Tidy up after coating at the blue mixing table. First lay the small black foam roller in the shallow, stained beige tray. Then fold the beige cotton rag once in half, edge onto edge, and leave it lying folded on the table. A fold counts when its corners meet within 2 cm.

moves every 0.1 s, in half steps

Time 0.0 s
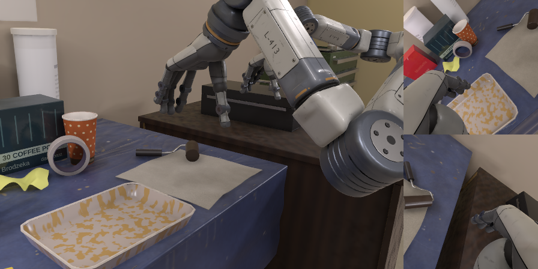C517 R543542512500600500429500570096t515488623i521606624m504606625r487607622l472604602e624508520 L501534405501600500570499429096t515512623i521394624m504394625r487393622l472396602e549530351

Lt500499500i500501500m500501500r500501500l500501500
R506500503500498500500 L499502507500498500500t500489501i500512501m500512500r500512500l500509505
R516500510500496500500 L500506518500496500500t500488501i500514501r500512500l500508504
R536498522500490500500 L500512538502492499500t500486501i500513500m500512500r500511500
R559496535500484500500 L496520561502486499500t500494501i500502500m500501500r500506500l501505502
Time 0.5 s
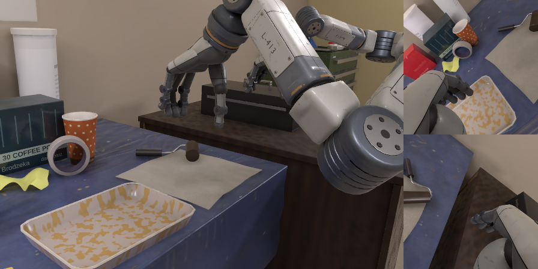C517 R549542516500600500425500566096t515488623i521606624m504606625r487607622l472604602e629508522 L501536411501600500573499432074t515497625i521410625m504407625r488407622l473407608e548529351

R571496542500482500500 L494524580503482501500t501480500i500509501m500506500r500506500l500504502
R573498545500480500500 L496528592504480500500t500496500i500503500m500501500
R555498532499484498500 L496524579504482500500t501483499i500511500m500506500e466426500
R529498516499492498500 L498518553504488500500t499507499i500498499m500503500r500501500e474430502
R510498506 L498512535504492500500e481450507
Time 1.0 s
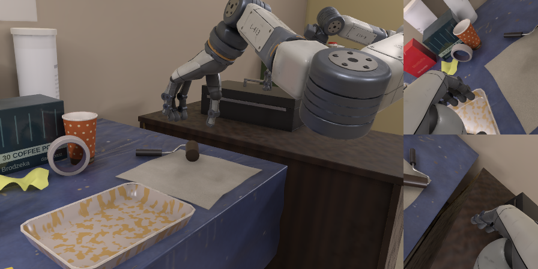C517 R563541524500600500417500556096t515488623i521606624m504606625r487607622l472604602e648508528 L501542430502600502582500443058t515487625i521416625m504412625r488412622l472410609e540513352

R507500505500498500500 L497510529503492501500i500495500e485472510
R507500505 L497508529503492501500t500504500e484494517
R507500505500498500500 L500510530502494499500e483522527
R506500503 L498514535502492499500
L498522560502486499500
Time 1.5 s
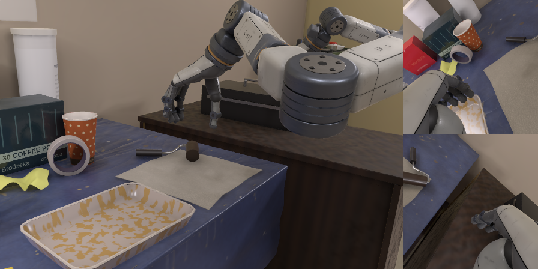C517 R564541525500600500416500555096t515488623i521606624m504606625r487607622l472604602e650508528 L500545439502600504587501451066t515494624i521413626m504412625r488412622l472410609e535515358

L497530585504480498500
L496530597504478500500
L496530597504478500500
L498532596504478500500
L498534596504480500500
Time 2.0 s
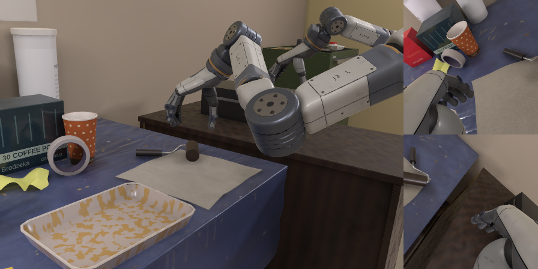C517 R564541525500600500416500555096t515488623i521606624m504606625r487607622l472604602e651508528 L499554465502600508595501469066t515494624i521413626m504413625r488412622l472410609e531531388

L498532596504480500500
L498532596504478498500
L497532594504478498500
L495534595504478500500
L495534595504478500500
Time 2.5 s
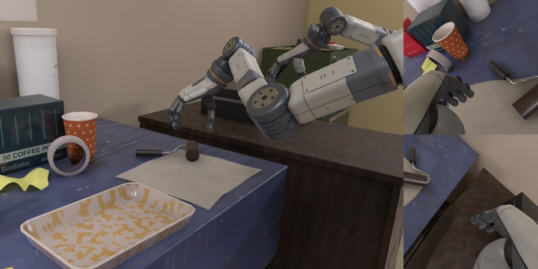C517 R564541525500600500416500555096t515488623i521606624m504606625r487607622l472604602e651508528 L498563491501599510599500489066t515494624i521413626m504413625r488412622l472410609e535534416

L495534595506478499500
L496532588506480499500
L497528576504482500500
L498520553503488501500
L498512530503492501500
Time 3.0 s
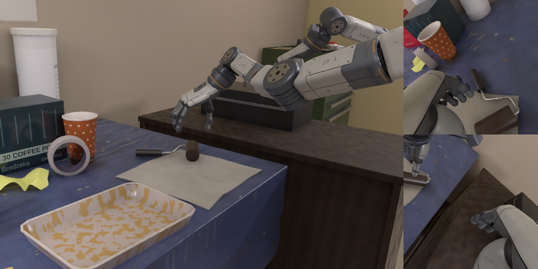C517 R564541525500600500416500555096t515488623i521606624m504606625r487607622l472604602e651508528 L498570510499599513600501504066t515494624i521413626m504413625r488412622l472410609e546525440

R500500500 L498508513
hold
hold
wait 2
L500502500
L503510501
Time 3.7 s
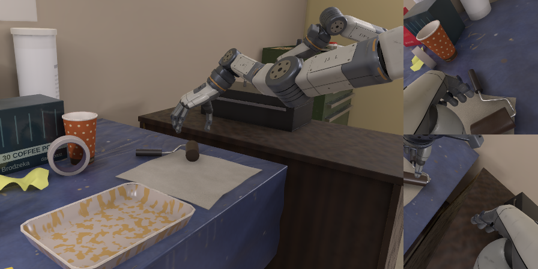C517 R564541525500600500416500555096t515488623i521606624m504606625r487607622l472604602e651508528 L498571512499599514600501506066t515494624i521413626m504413625r488412622l472410609e547524442

L505522502500502500500r500502500l500502500
L508542503t500492500i500503500m500502500
L508556503499502498500t500498500i500502500r500502500
L505554502t501489500i500505500m500504500
L501542502t500502500i500500499m500501500
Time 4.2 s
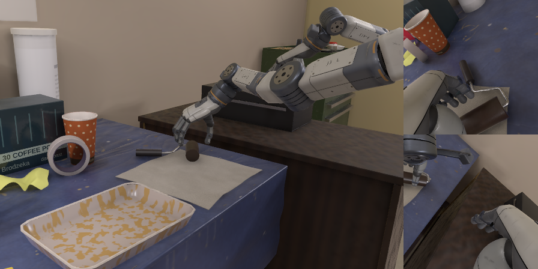C517 R564541525500600500416500555096t515488623i521606624m504606625r487607622l472604602e651508528 L499581512500599513600500504058t515488625i521416626m504415625r488414622l472412609e551526444

L501534502i500499500e506496503
L500522500e503494501
L497510499
L500504500
hold
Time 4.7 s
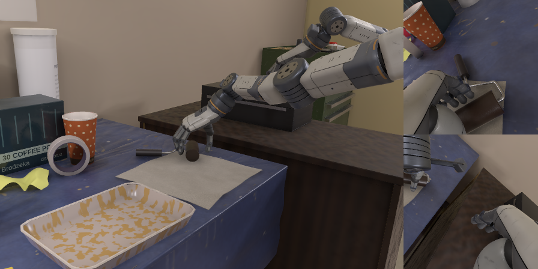C517 R564541525500600500416500555096t515488623i521606624m504606625r487607622l472604602e651508528 L499587513500599514600500504061t515491624i521415626m504415625r488414622l472412609e552525445

hold
Lt500495500i500504500m500505500r500505500l500506500
hold
Li500504500m500505500r500505500l500505500
Lt500496500i500505500m500505500r500505500l500505500
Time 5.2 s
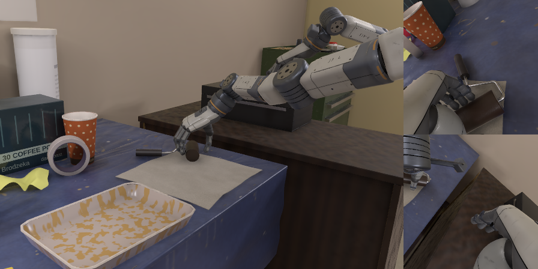C517 R564541525500600500416500555096t515488623i521606624m504606625r487607622l472604602e651508528 L499587512500599514600500504052t515487624i521419626m504420625r488420622l472419609e552525445

Lt500496500i500505500m500505500r500505500l500506500
Lt500496500i500505500m500505500r500505500l500505500
Lt500496500i500505500m500505500r500505500l500505500
Lt500496500i500506500m500505500r500505500l500505500
Lt500496500i500506500m500506500r500505500l500505500
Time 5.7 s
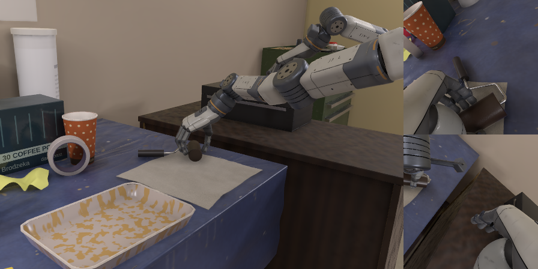C517 R564541525500600500416500555096t515488623i521606624m504606625r487607622l472604602e651508528 L499587512500599514600500504038t515481625i521428626m504428626r488428622l472428609e552525445

Lt500496500i500506500m500506500r500505500l500505500
Lt500498500i500502500m500501500r500506500l500504500
Lt500493499i500502499m500500499
Lt501488498i500504499m500501499r500501500
Lt501486497i500505498m500503498r500502499
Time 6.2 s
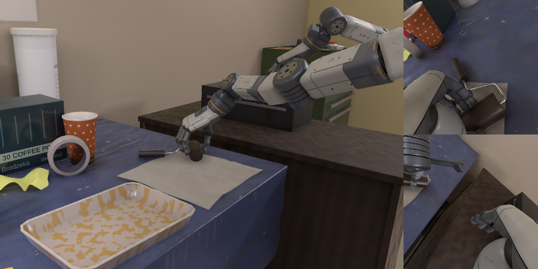C517 R564541525500600500416500555096t515488623i521606624m504606625r487607622l472604602e651508528 L499587512500599514600500504035t516480625i521430626m504430625r487432622l472432609e552525445

Li500507499m500504499l500501500
Lt500487498l500502500
L500496500t499488498i500508499r500502499
L500486500m500504499
L500470500
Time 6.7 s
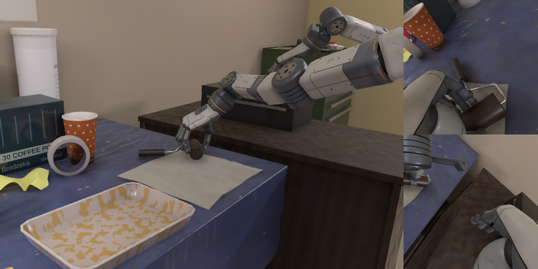C517 R564541525500600500416500555096t515488623i521606624m504606625r487607622l472604602e651508528 L499585512500599513600500504034t516479625i521430626m504430625r487432621l472434609e551525445

L500450500e477492483
L500438500r500501500e474484480
L500446500
L500460500
L500480500
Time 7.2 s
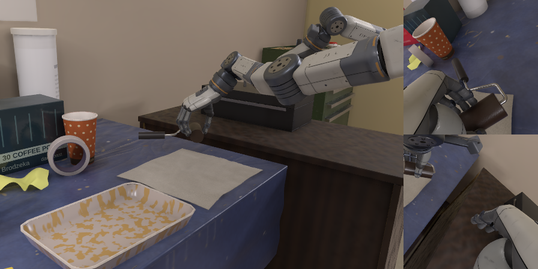C517 R564541525500600500416500555096t515488623i521606624m504606625r487607622l472604602e651508528 L499573512500599514600500504034t515479625i521430626m504430625r487431622l472434609e546522442

hold
hold
hold
L498496488501498502500
L493492470501494502500
L484488443500486500500
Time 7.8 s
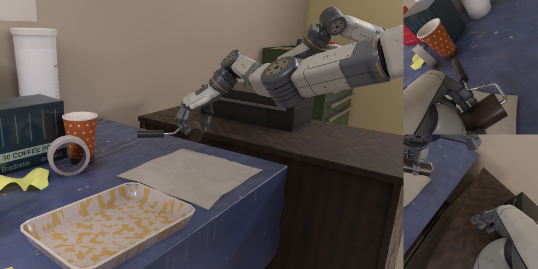C517 R564541525500600500416500555096t515488623i521606624m504606625r487607622l472604602e651508528 L499571509499599514600500506034t515479625i521430626m504430625r487431622l472434609e544524438

L480484423502480499500
L479486412502476499500
L478492406500474500500
L476496402499472498500
L472500395499470498500
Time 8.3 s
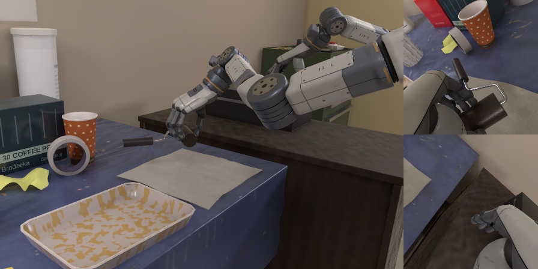C517 R564541525500600500416500555096t515488623i521606624m504606625r487607622l472604602e651508528 L493568489496599514597500525034t515479625i521430626m504430625r487431622l472434609e535531420

L473500392500472500500e477508426
L474500394500472500500
L475500396499472498500
L474502394499472498500
L473502397498472501500
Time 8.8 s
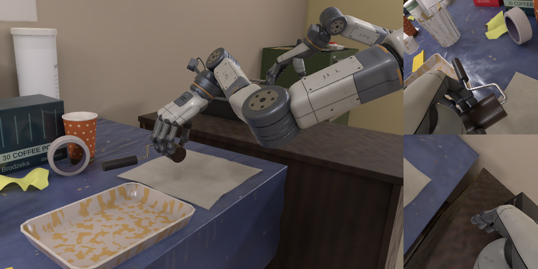C517 R564541525500600500416500555096t515488623i521606624m504606625r487607622l472604602e651508528 L486568459493599513586499550034t515479625i521430626m504430625r487431622l472434609e531533400

L473500397498472501500
L475502400499472498500
L479504407499472498500t499487497e500488444
L478508410500474500500e500486444
L479510416500480500500
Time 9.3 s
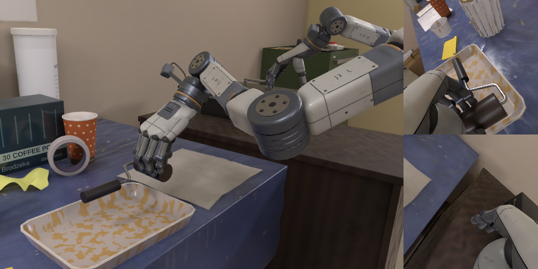C517 R564541525500600500416500555096t515488623i521606624m504606625r487607622l472604602e651508528 L479569430490599510569500573034t515479624i521430626m504430625r487431622l472434609e531531384

L485510436500486500500
L491506462498490501500
L495504482
hold
hold
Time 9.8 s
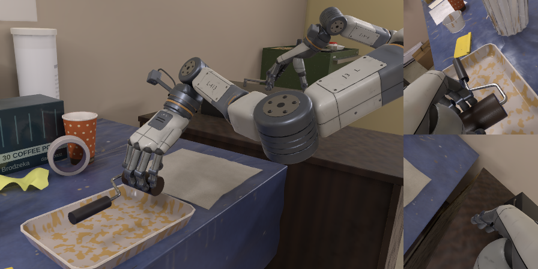C517 R564541525500600500416500555096t515488623i521606624m504606625r487607622l472604602e651509528 L476571420489599508563500578034t515479624i521430626m504430625r487431622l472434609e532530378

hold
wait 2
L500510500
L500524500
L500542500
L501554502
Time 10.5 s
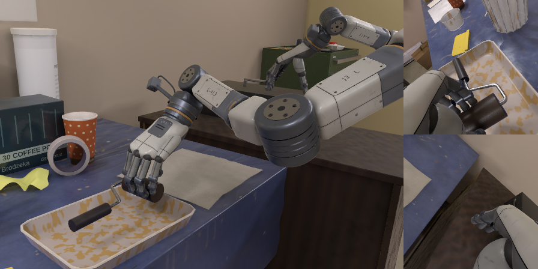C517 R564541525500600500416500555096t515488623i521606624m504606625r487607622l472604602e651509528 L476576420489599508563500578034t515479624i521430626m504430625r487431622l472434609e533532378

L501550502
L500540500t500490499i499505499m500502500
L500528500t500497500i500502500m500501500r500501500
L500520500t500501500i500499500m500499500r500499500l500499500
L500510500t500503500i500497500m500497500r500496500l500496500
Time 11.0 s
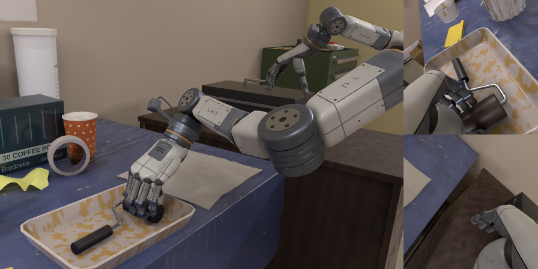C517 R564541525500600500416500555096t515488623i521606624m504606625r487607622l472604602e651509528 L476586420489599508563500578036t515481625i521429626m504430626r487431622l472434609e535535379

Lt500505500i500495500m500495500r500494500l500494500
Lt500508500i500490500m500491500r500489500l500487500
Lt500505500l501489500
Lt500500499i500497500m500497500r500496500l501492500
L500490500t500503500i500496500m500495500r500495500l500492500
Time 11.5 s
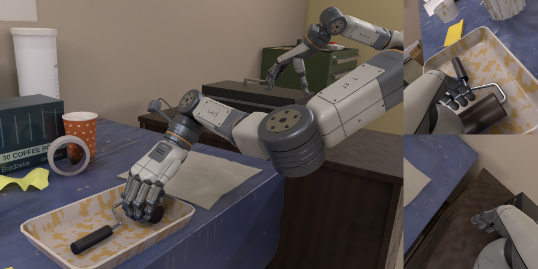C517 R564541525500600500416500555096t515488623i521606624m504606625r487607622l472604602e651509528 L476586420489599508563500578053t515488625i521419626m504420626r487420622l472421609e535535379

L500476500l500494500
L500458500i500497499l500496500
L499444498500502500500
R497502499 L499446498499514498500
R492506497 L500456500497526499500e494470471
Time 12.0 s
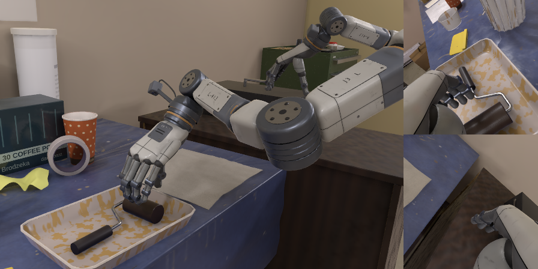C517 R564541525500600500416500555096t515488623i521606624m504606625r487607622l472604602e650509528 L476576420489599509564500577060t515491625i521416625m504416626r487415622l472413609e533532377

R484510495 L500464504496534500500
R478514493 L500468509496536500500t500504500i500496501m500495500r500496500l500497499
R469520489 L502478517497536499500t500516500i500484501m500483500r500484500l500489496
R463524485 L503488523497534499500t501521499i500480499m500479500r501481500l500486494
R456530485 L504494525497534499500t501515498i500486498m500485499l500489495
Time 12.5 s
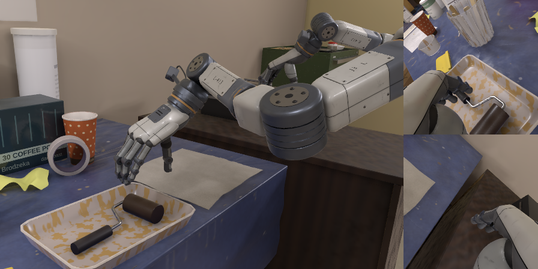C517 R557545523500600500416500555096t515488623i521606624m504606625r487607622l472604602e644510527 L477568423493599508587502550090t515505625i521400626m504400626r487401622l472403606e533526371

R452532482 L504498525496536500500r500492499
R450532483 L505504527496534500500
R450532483 L505506531497534499500r500498500
R450532483 L504506534497536499500
R450532481500502500500 L503506537496536500500
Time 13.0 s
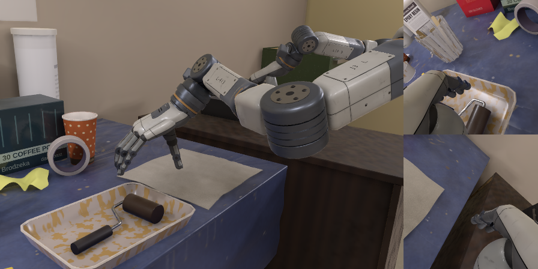C517 R544554518500600500416500555096t515488623i521606624m504606625r487607622l472604602e631514522 L478569431496600507598503518096t515512623i521395625m504394625r488393622l472398603e533525370

R450532481 L504506538496534500500
R450532481 L506506537497534499500
R450532483 L506506537497536499500
R450532483 L505508536497536499500
R452532482 L505508536497534499500
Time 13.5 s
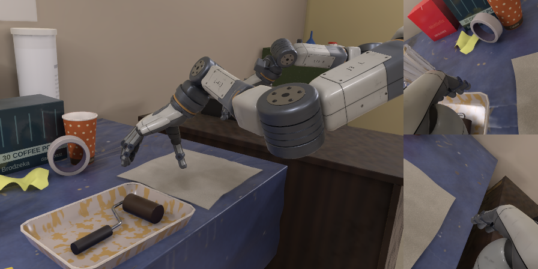C517 R530563513501600500417501555096t515488623i521606624m504606625r487607622l472604602e618517514 L480570441499600504599502485096t515512623i521395625m504394625r488393622l472398603e532526373

R451532480 L506506537496534500500
R453530484 L506506537496534500500
R459526486501502502500 L505506536497534499500
R467522488 L504506534497532499500
R473516492 L505506531498530501500
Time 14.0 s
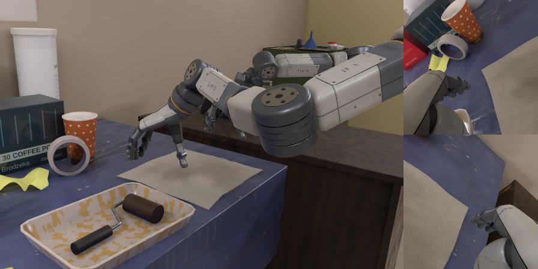C517 R518571508500600500417500556096t515488623i521606624m504606625r487607622l472604602e607519504 L481572451500600501589500454096t515512623i521395625m504394625r488393622l472398603e531527377

R481512494 L505506522498522501500
R488508495 L503502514500512500500
R494504497 L502500508500506500500
R497500499
hold
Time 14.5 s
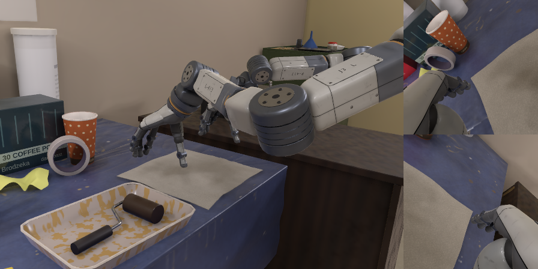C517 R515573507500600500417500556096t515488623i521606624m504606625r487607622l472604602e604519501 L482573455500600500583500444096t515512623i521395625m504394625r488393622l472398603e531528379

hold
hold
Li499499500m500505500r500501500
Li497499499m500528496r500519501l501506503
Li496499499m501553477r500550489l503530505
Li496499499m502551460r502562460l506557487
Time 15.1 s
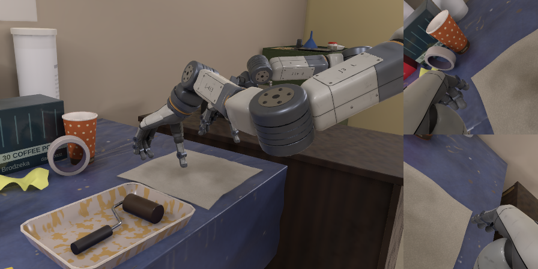C517 R515573507500600500417500556096t515488623i521606624m504606625r487607622l472604602e604519501 L482573455500600500583500444081t515512623i518394624m504439610r488433616l474420609e531528379

Li497500500m502529457r502540450l506554460
Lr501514461l503527455
Lr501501483
Lm500500497l500499490
Lr500500498l500499497
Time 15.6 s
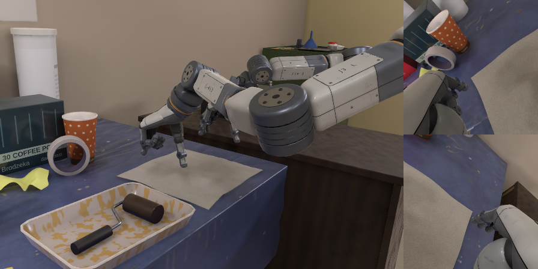C517 R515573507500600500417500556096t515488623i521606624m504606625r487607622l472604602e604519501 L482573455500600500583500444072t516512623i515395624m506456575r490460568l478461561e531528379

Ri499500500m500495500r500499500 Lr500500498
Ri497500500m500471496r500482501l500495503
Ri496500500m501447477r501452490l503467506
Ri495500500m502449460r502439461l507440489 Ll501500500
Rm502471457r502459450l507445459
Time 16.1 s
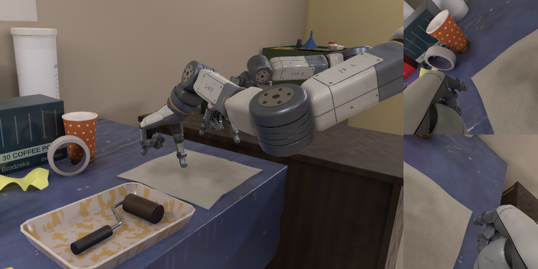C517 R515573507500600500417500556073t515488623i516605624m505548593r489545595l477552600e604519501 L482573455500600500583500444072t515512623i515395624m506456575r490460566l479461560e531528379

Rm501491473r501485464l502474455
Rm500499490r501498482l501496472
Rm500500497l500501491
Rr500500495l501500496
Rr500500498l500500498
hold
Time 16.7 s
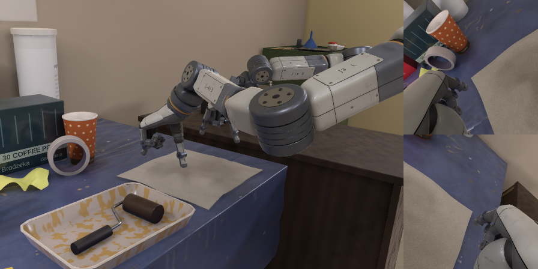C517 R515573507500600500417500556072t515488623i515605624m506544575r490540566l478539560e604519501 L482573455500600500583500444072t515512623i515395624m506456575r490460566l479461560e531528379

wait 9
R500504500t500506502i500490502 L500504500t500494501i500506501
R500508500t500512502e498496501 L501508502t500489501i500511501
R501514502t500511501i500492501e498494501 L502514504t500492501i500508501e498498501
R501518502t500504500i500495500 L504518503t500494500i500506500
R501526502501500502500t500502499 L504526503t500498500
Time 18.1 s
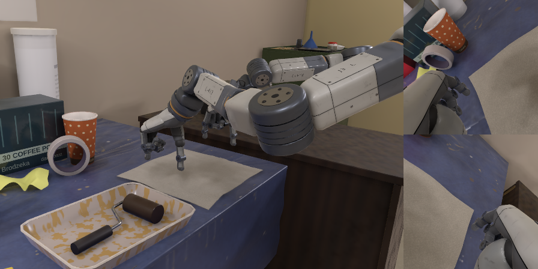C517 R515575508500600500417500556055t515499625i515594626m506544575r490540566l478539560e604518501 L482576455500600500583500444056t516502624i515406625m506456575r490460566l479461560e531528379

R501534502t500501500 L505534506t500491501i500510501m500501498r500500499l500500499
R501536502t500509501i500492501m500500498r500501499l501501499 L505536506t500495501i500505501m500501500r500499500
R501534502t500504500i500496500m500500499r500501500l501500500 L505534504t500499500i500498500r500500501
R500528500t500510500i501490500m500500498r500501498l500500498 L501532502r500500501
R500524500t500497499i500505499m500500501r500500501l500500501 L500526500l500500501
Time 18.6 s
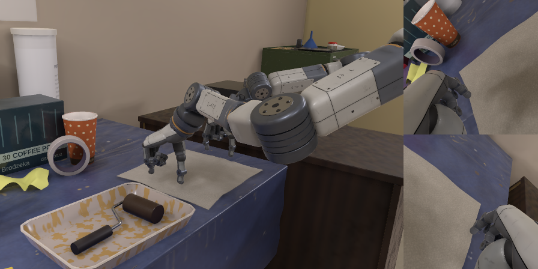C517 R515584508499600500417499556043t515507625i515585626m506544573r490541565l479539559e604522498 L483585456500600500583500444049t516497625i515409626m506457574r490460566l479461559e532532381

R500520500r500500501l500500501 L500520500i500499500
R500518500 L500518500
R500518500i500502500 L500516500
R500516500 L500516500
R500512500 L500512500
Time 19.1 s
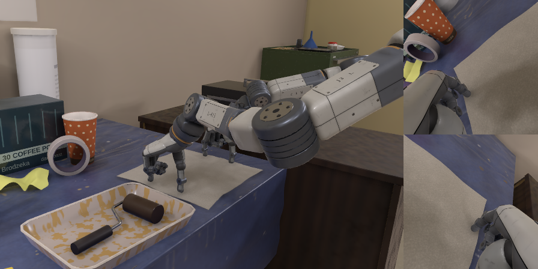C517 R515589508499600500417499556051t515502624i515592625m506544574r490540566l479539560e603524496 L483590456500600500583500444050t515498625i515408626m506457574r490460566l479461560e533533381

R500512500 L500508500
L498506501
hold
Rt500501501
hold
Lt499500500
hold
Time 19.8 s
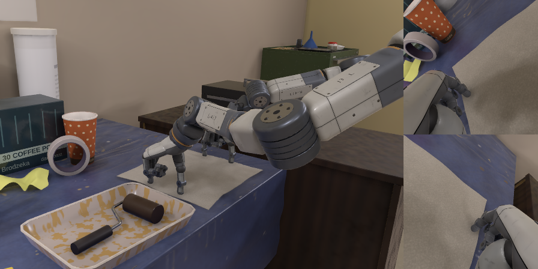C517 R515589508500600500417500556051t515501625i515592625m506544574r490540566l479539560e602524495 L483591456500600500583500444051t515498625i515408626m506457574r490460566l479461560e533534382

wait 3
Rt501501500 L498508501
L498512501
hold
Lt500499500
Ri500499500 Lt500498500i500501500
Lt500490501i500509501m500500498r500500498l500500498
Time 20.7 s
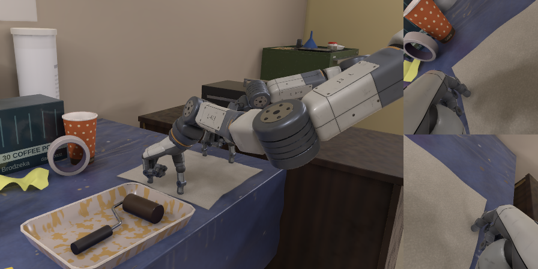C517 R515589508499600500417500556051t515502624i515592625m506544574r490540566l479539560e602524495 L483591456500600500583500444052t515499624i515408626m506457574r490460566l479461560e533534382

Rt501505500i500494500 Lt501482500i501516500m501500497r500500497
R503510501t500505500 Lt501476499i501521499m501500497r500500497l501500497
R501508502i500494500 L501510497t501478498i501519498m500500497r500500497
Rt500506500i500494500 Lt502476496i502520496m500500497r500500497l501499498
Ri500494500 Lt502479495i502517495m500500497r500500497l500500498
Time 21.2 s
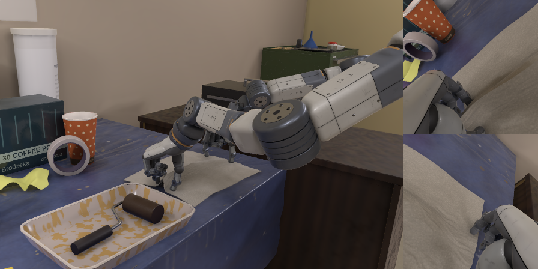C517 R515589508500600500417500556046t515503624i515585625m506544574r490540566l479539560e602524495 L483591456500600500583500444012t516473623i517435624m506457570r490460562l479460556e533534382

Rt500506500i500494500 Lt501484496i501514496m500500497r500500497l500500498
Rt500506500i500495500 Lt500490498i500509498m500500497r500500497l500500498
Rt500506500i500495500 Lt500492498i500508498m500500497l500499498
Rt500506500i500495500 Lt501491498i501509497m500500497r500499498l500499498
Rt500506500i500495500 Lt501490497i502511496m500499498l500499498
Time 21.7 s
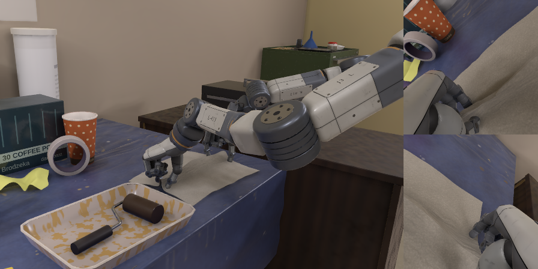C517 R515589508499600500417499556039t515507624i515578625m506544574r490540566l479539560e602524495 L483592456500600501583501444000t516460620i517445622m507457565r490460558l479459553e533534382

R503508501t500506500i500495500 Lt501490497r499499498
Rt500507500i500495500 Lt501490497i502512496m500499499r499499499l500499499
Rt500506501i500495500 Lm500499499
R501508502t500506501i500495500 Lt501489497r500498499
Ri500495500 Lt501488496i502513495
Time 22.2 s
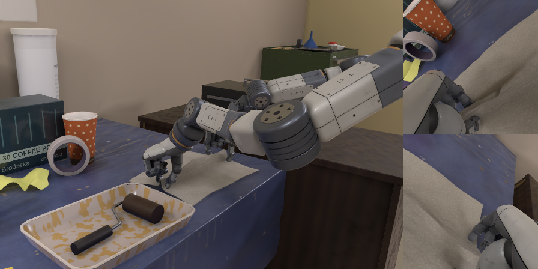C517 R515589508499600500417499556032t515511624i515572625m506544574r490540566l479539560e603524495 L483591456499600501583501444000t516459621i517444623m507455563r490458556l478458551e533534382

Rt501506500i500495500 L500506500i502514495
Ri500495500
R501508502i500495500 L500506500t501488495i501515494
Rt500506500i500495500 L500504500t501487495
R501506502t500506500i500495500
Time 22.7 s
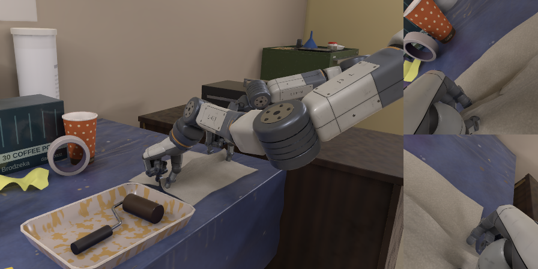C517 R515589508499600500417499556026t515514624i515565626m506544574r490540566l479539560e603524495 L483591456499600501583501444000t516459622i516445623m507455563r490457556l478458551e533534382

Rt500506500i500494500
Rt501507500i501494500
Ri501494500
R499504503t500507500i501494500 L499502498
Rt500507500i501494500
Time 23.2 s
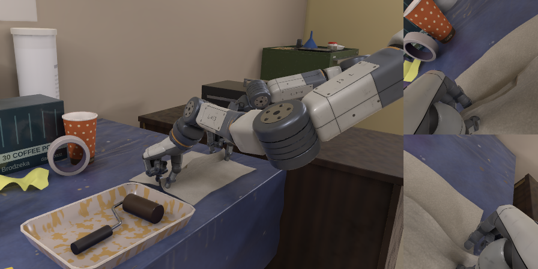C517 R515589508499600500417499556015t515520625i516556626m506544574r490540566l479539560e603524495 L483591456500600501583501444000t516459622i516445623m507455563r490457556l478458551e533534382

Rt500507500i501494499 L500502500
Rt500507499i501493498
Rt500508499 Li503515494
Rt500507500
Rt500505500
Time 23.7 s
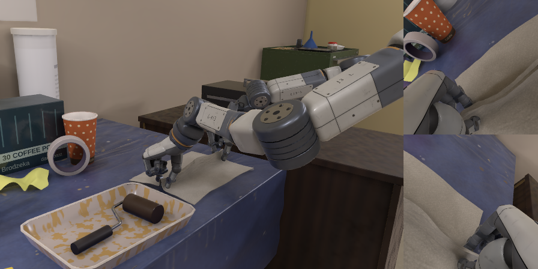C517 R515589508499600500417499556003t515528624i517548624m506544574r490540566l479539560e603524495 L483591456500600500583501444000t516460622i517445624m507455563r490457556l478458551e533534382

Rt500505500 Lt501486495
R501504502t500506500
Rt500507500i499501501
Rt500507500i499503501 Lt501486494i502516493
Rt501508499
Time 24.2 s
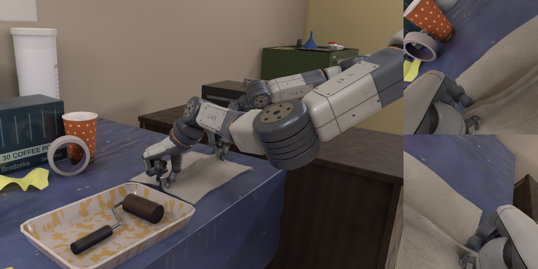C517 R515589508499600500417499556000t514534625i517551625m506544574r490540566l479539560e603524496 L483591456500600500583501444000t517459622i518445624m507455563r490457556l478458551e533534382

Rt501507498i501496499 Li501516493
Rt502515495i503487495m500500498r500500498l500500498
Rt503522492i504479491m500500497r500500497l501500497
Rt502525490i503477489m500500497r500500497
Rm500500497r500500497l501501497
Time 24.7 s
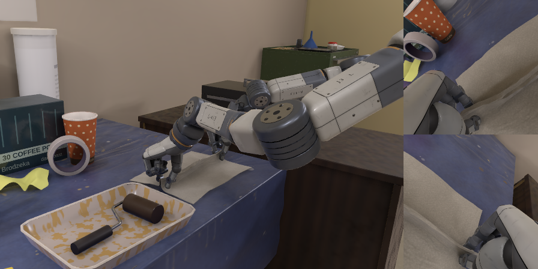C517 R515589508499600500417499556000t515535625i517550625m506544571r490540564l479539557e603524496 L483591456500600500583501444000t516459622i518445624m507455563r490457556l478458551e533534382

R501494502t503526490m500500497r500500497 L500492500
R501482502m500500497r500500497l500500498 L499480498
R497468504m500500497r500500497l500500498 L496466502
R496458505m500500497l500500498 L493456504
R489448508m500500497r500501497l500501498 L488448506
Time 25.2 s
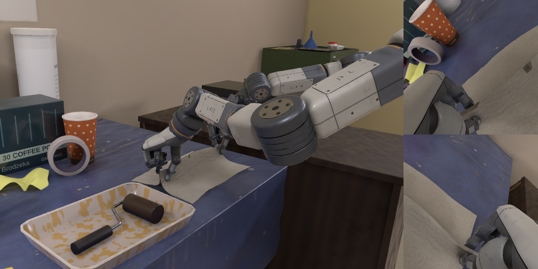C517 R515583509499600500417499556000t515535625i517550625m506544566r490540559l479540553e603521498 L483585457500600500583500444000t516459622i518445624m507455563r490457556l478458551e532532381

R484442513m500500497l500501498 L482442509
R482436516 L479438511
R482436516499500498500m500501498r499501499l500501499 L479436511
R482436516 L479436511
R482440516r500501499 L480440508
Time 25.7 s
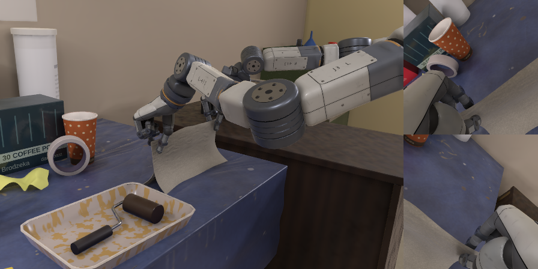C517 R510566512500600500417500556000t515535625i517550625m506545563r490542557l478541551e599512496 L477568460500600500583500444000t516459622i518445624m507455563r490457556l478458551e529527386

R485452515r500501499 L484452508
R491468509 L488468504
R497484506 L494482501
L497494499499500498500
hold
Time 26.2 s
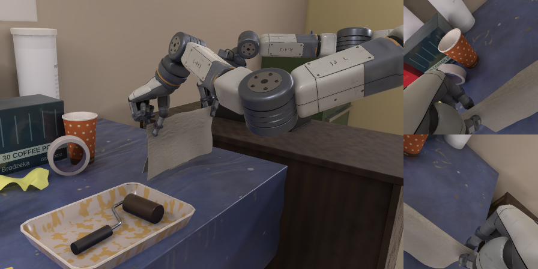C517 R508558514500600500417500556000t515535625i517550625m506545563r490543556l478542551e596507492 L475560461500600500583500444000t516459622i518445624m507455563r490457556l478458551e527524389

hold
hold
L498504496
R506512499 L503514494
R515524494 L511524490
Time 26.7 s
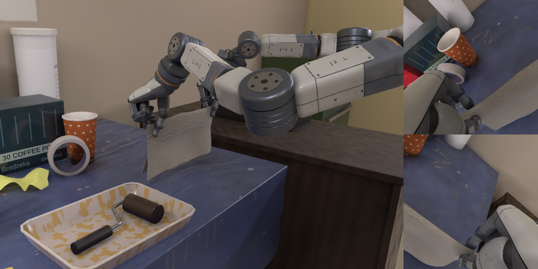C517 R508558514500600500417500556000t515535625i517550625m506545563r490543556l478542551e596507493 L475561461501600500583500444000t516459622i518445624m507455563r490457556l478458551e527524389

R525540487 L520538483
R533552481e535522545 L528550476
R540558477e536526542 L535556473e514510454
R542556476 L537556472e514506454
R543556475 L539556471
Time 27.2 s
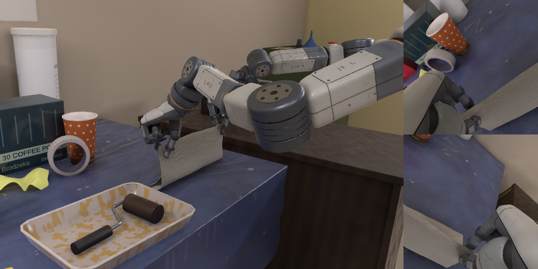C517 R515569509500600500417500556000t515535625i517550625m506545563r490543556l478542551e605514503 L482571456501600500583500444000t516459622i518445624m507455563r490457556l478458551e530527379

R544556472 L539556471
R542550473 L539548471499500503500
R543544475 L539542471
R543538475 L539536471500500500500
R542530476 L537530472
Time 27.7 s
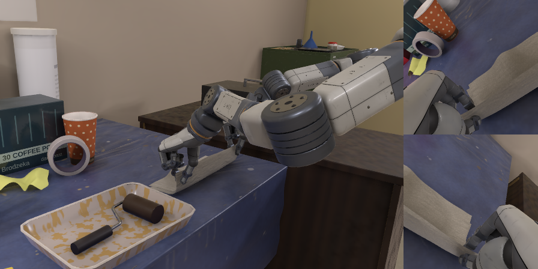C517 R526582502500600500417499556000t515535625i517550625m506545563r490543556l478542551e612520509 L493584449500600500583500444000t516459622i518445624m507455563r490457556l478458551e535528369

R536522479 L531522477
R527516483t503525490 L524514481
R521508489t502516494i502488494m500499503r500500502l500500501 L518508486t500493498i500508497m500500502r500501502l501501501
R516502492t500499498i499507500m500498507r500499503l500499503 L514502488t499507501i498494500m500500505r500501504l500501503
R514500493t500487500i497522501m500499507r500498508l501497506 L513498491t499517502i498485502m500503508r500503507l500502504
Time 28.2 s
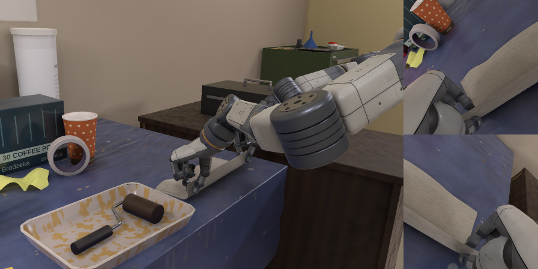C517 R533585497499600500417499556000t515536625i518551625m506544565r490542557l478542552e616522511 L500587444500600500583500444000t516460622i517445624m507455564r490458557l478459552e536527364

R515500490t499485500i497521500m500500506r500499505l501498506 L513498491t499519502i498483502m500501508r500502507
R513500486m500500502 L515498494t499512501i499489501l501501505
R511500487t500496500i500504499m500500502r500500502 L514498493m500500502l501501504
R515502485499500498500m500500502r500500502l500500502 L519502490t500501500m499500502r500500502
R520504483m500500502r500500502 L523506488l500500501
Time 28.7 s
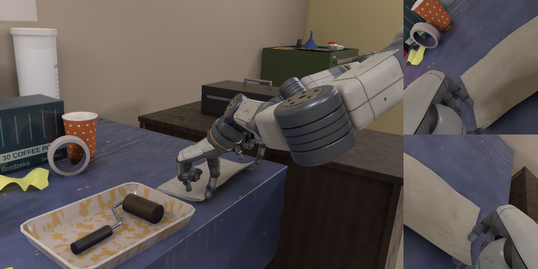C517 R537585494500600500417500556021t515522624i515572625m506543572r490541564l479539559e617522512 L504587441500600500583500444021t515478624i515428625m506457573r490460565l479461559e537525362

R518510484m500500502 L522512491499500498500
R515516485499500498500r500499501 L519516492i500501500
R511518490 L515518494499500498500
R509516491 L511516494499500498500
R507510496 L504510495
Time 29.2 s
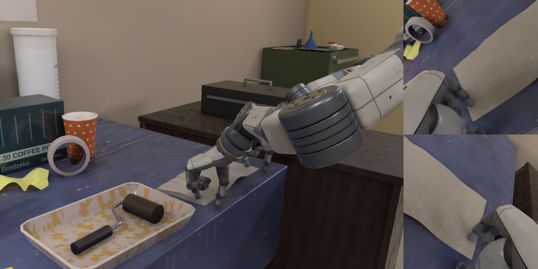C517 R541589491501600500417501556021t515522624i515572625m506543574r490540566l478539560e619525512 L509590439501600500583499444021t515479624i515428625m506457574r490460566l479461559e538525360

R505504504499500498500 L499506494
R505504506 L496506493
R505504509 L495506491
Ri499499501
hold
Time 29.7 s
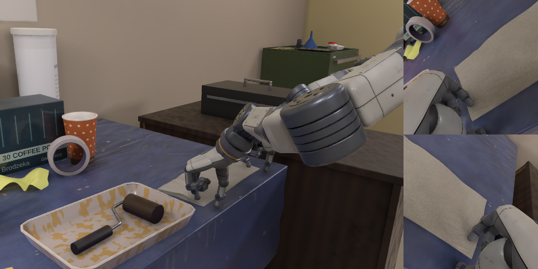C517 R541589491501600499417501556020t515522624i515571625m506543574r490540566l478539560e620524513 L508590439501600500583499444021t515479624i516428625m506457574r490460566l479461559e538524359

hold
hold
R500494504i499501500 L495494496
R496480509t500495500i499506500 L490480498t501506500i499494500
R490456519500500500500t500484500i499518499 L479458502t500518500i499481500
R485436532t500473500i500527500 L467438502500500500500t500528500i500471500
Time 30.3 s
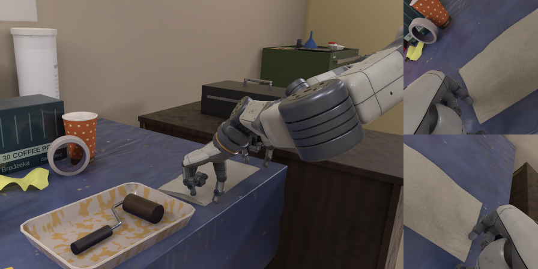C517 R541584493502600500417502556030t515516625i514579626m506543574r490540566l478539560e619522514 L506586438501600499583498444032t515486625i515420626m506457574r490460566l479461559e537522359

R481428546499500503500t501473499i501526498 L453426500t500526499i500477499
R480426556t500482498i501515497 L442424497501500502500t500516497i501487497
R481430555501500502500t500492498 L443432494t500507498
R486436550 L450438495
R490456537 L464456496t500501500
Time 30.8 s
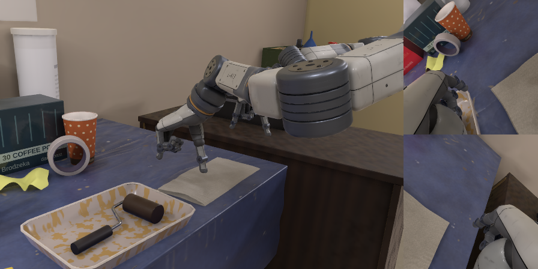C517 R536566506500600500417500556069t515488623i515601625m506543574r490540566l478539560e621511518 L493569438500600500583500444071t515512623i515395624m506457574r490460566l479461559e535515360

R493474522 L478474498i500499500
L488488499
R499498503
R500500500
hold
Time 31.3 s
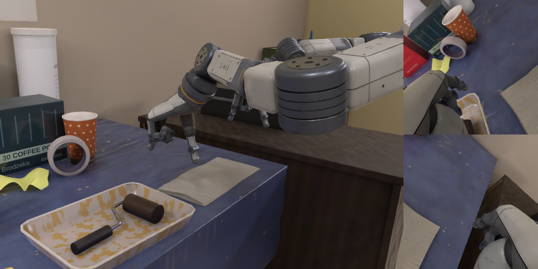C517 R535561510500600500417500556070t515488623i515601625m506543574r490540566l478539560e621509518 L488563437500600500583500444072t515513623i515394623m506457574r490460566l479461559e534515360

hold
hold
hold
hold
hold
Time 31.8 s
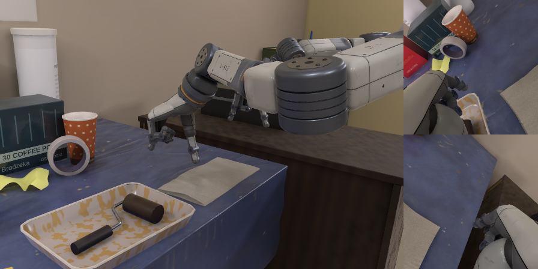C517 R535561510500600500417500556070t515488623i515601625m506543574r490540566l478539560e621509518 L489564437500600500583500444072t515512623i515394623m506457574r490460566l479461559e534515360

hold
hold
hold
hold
hold
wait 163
done
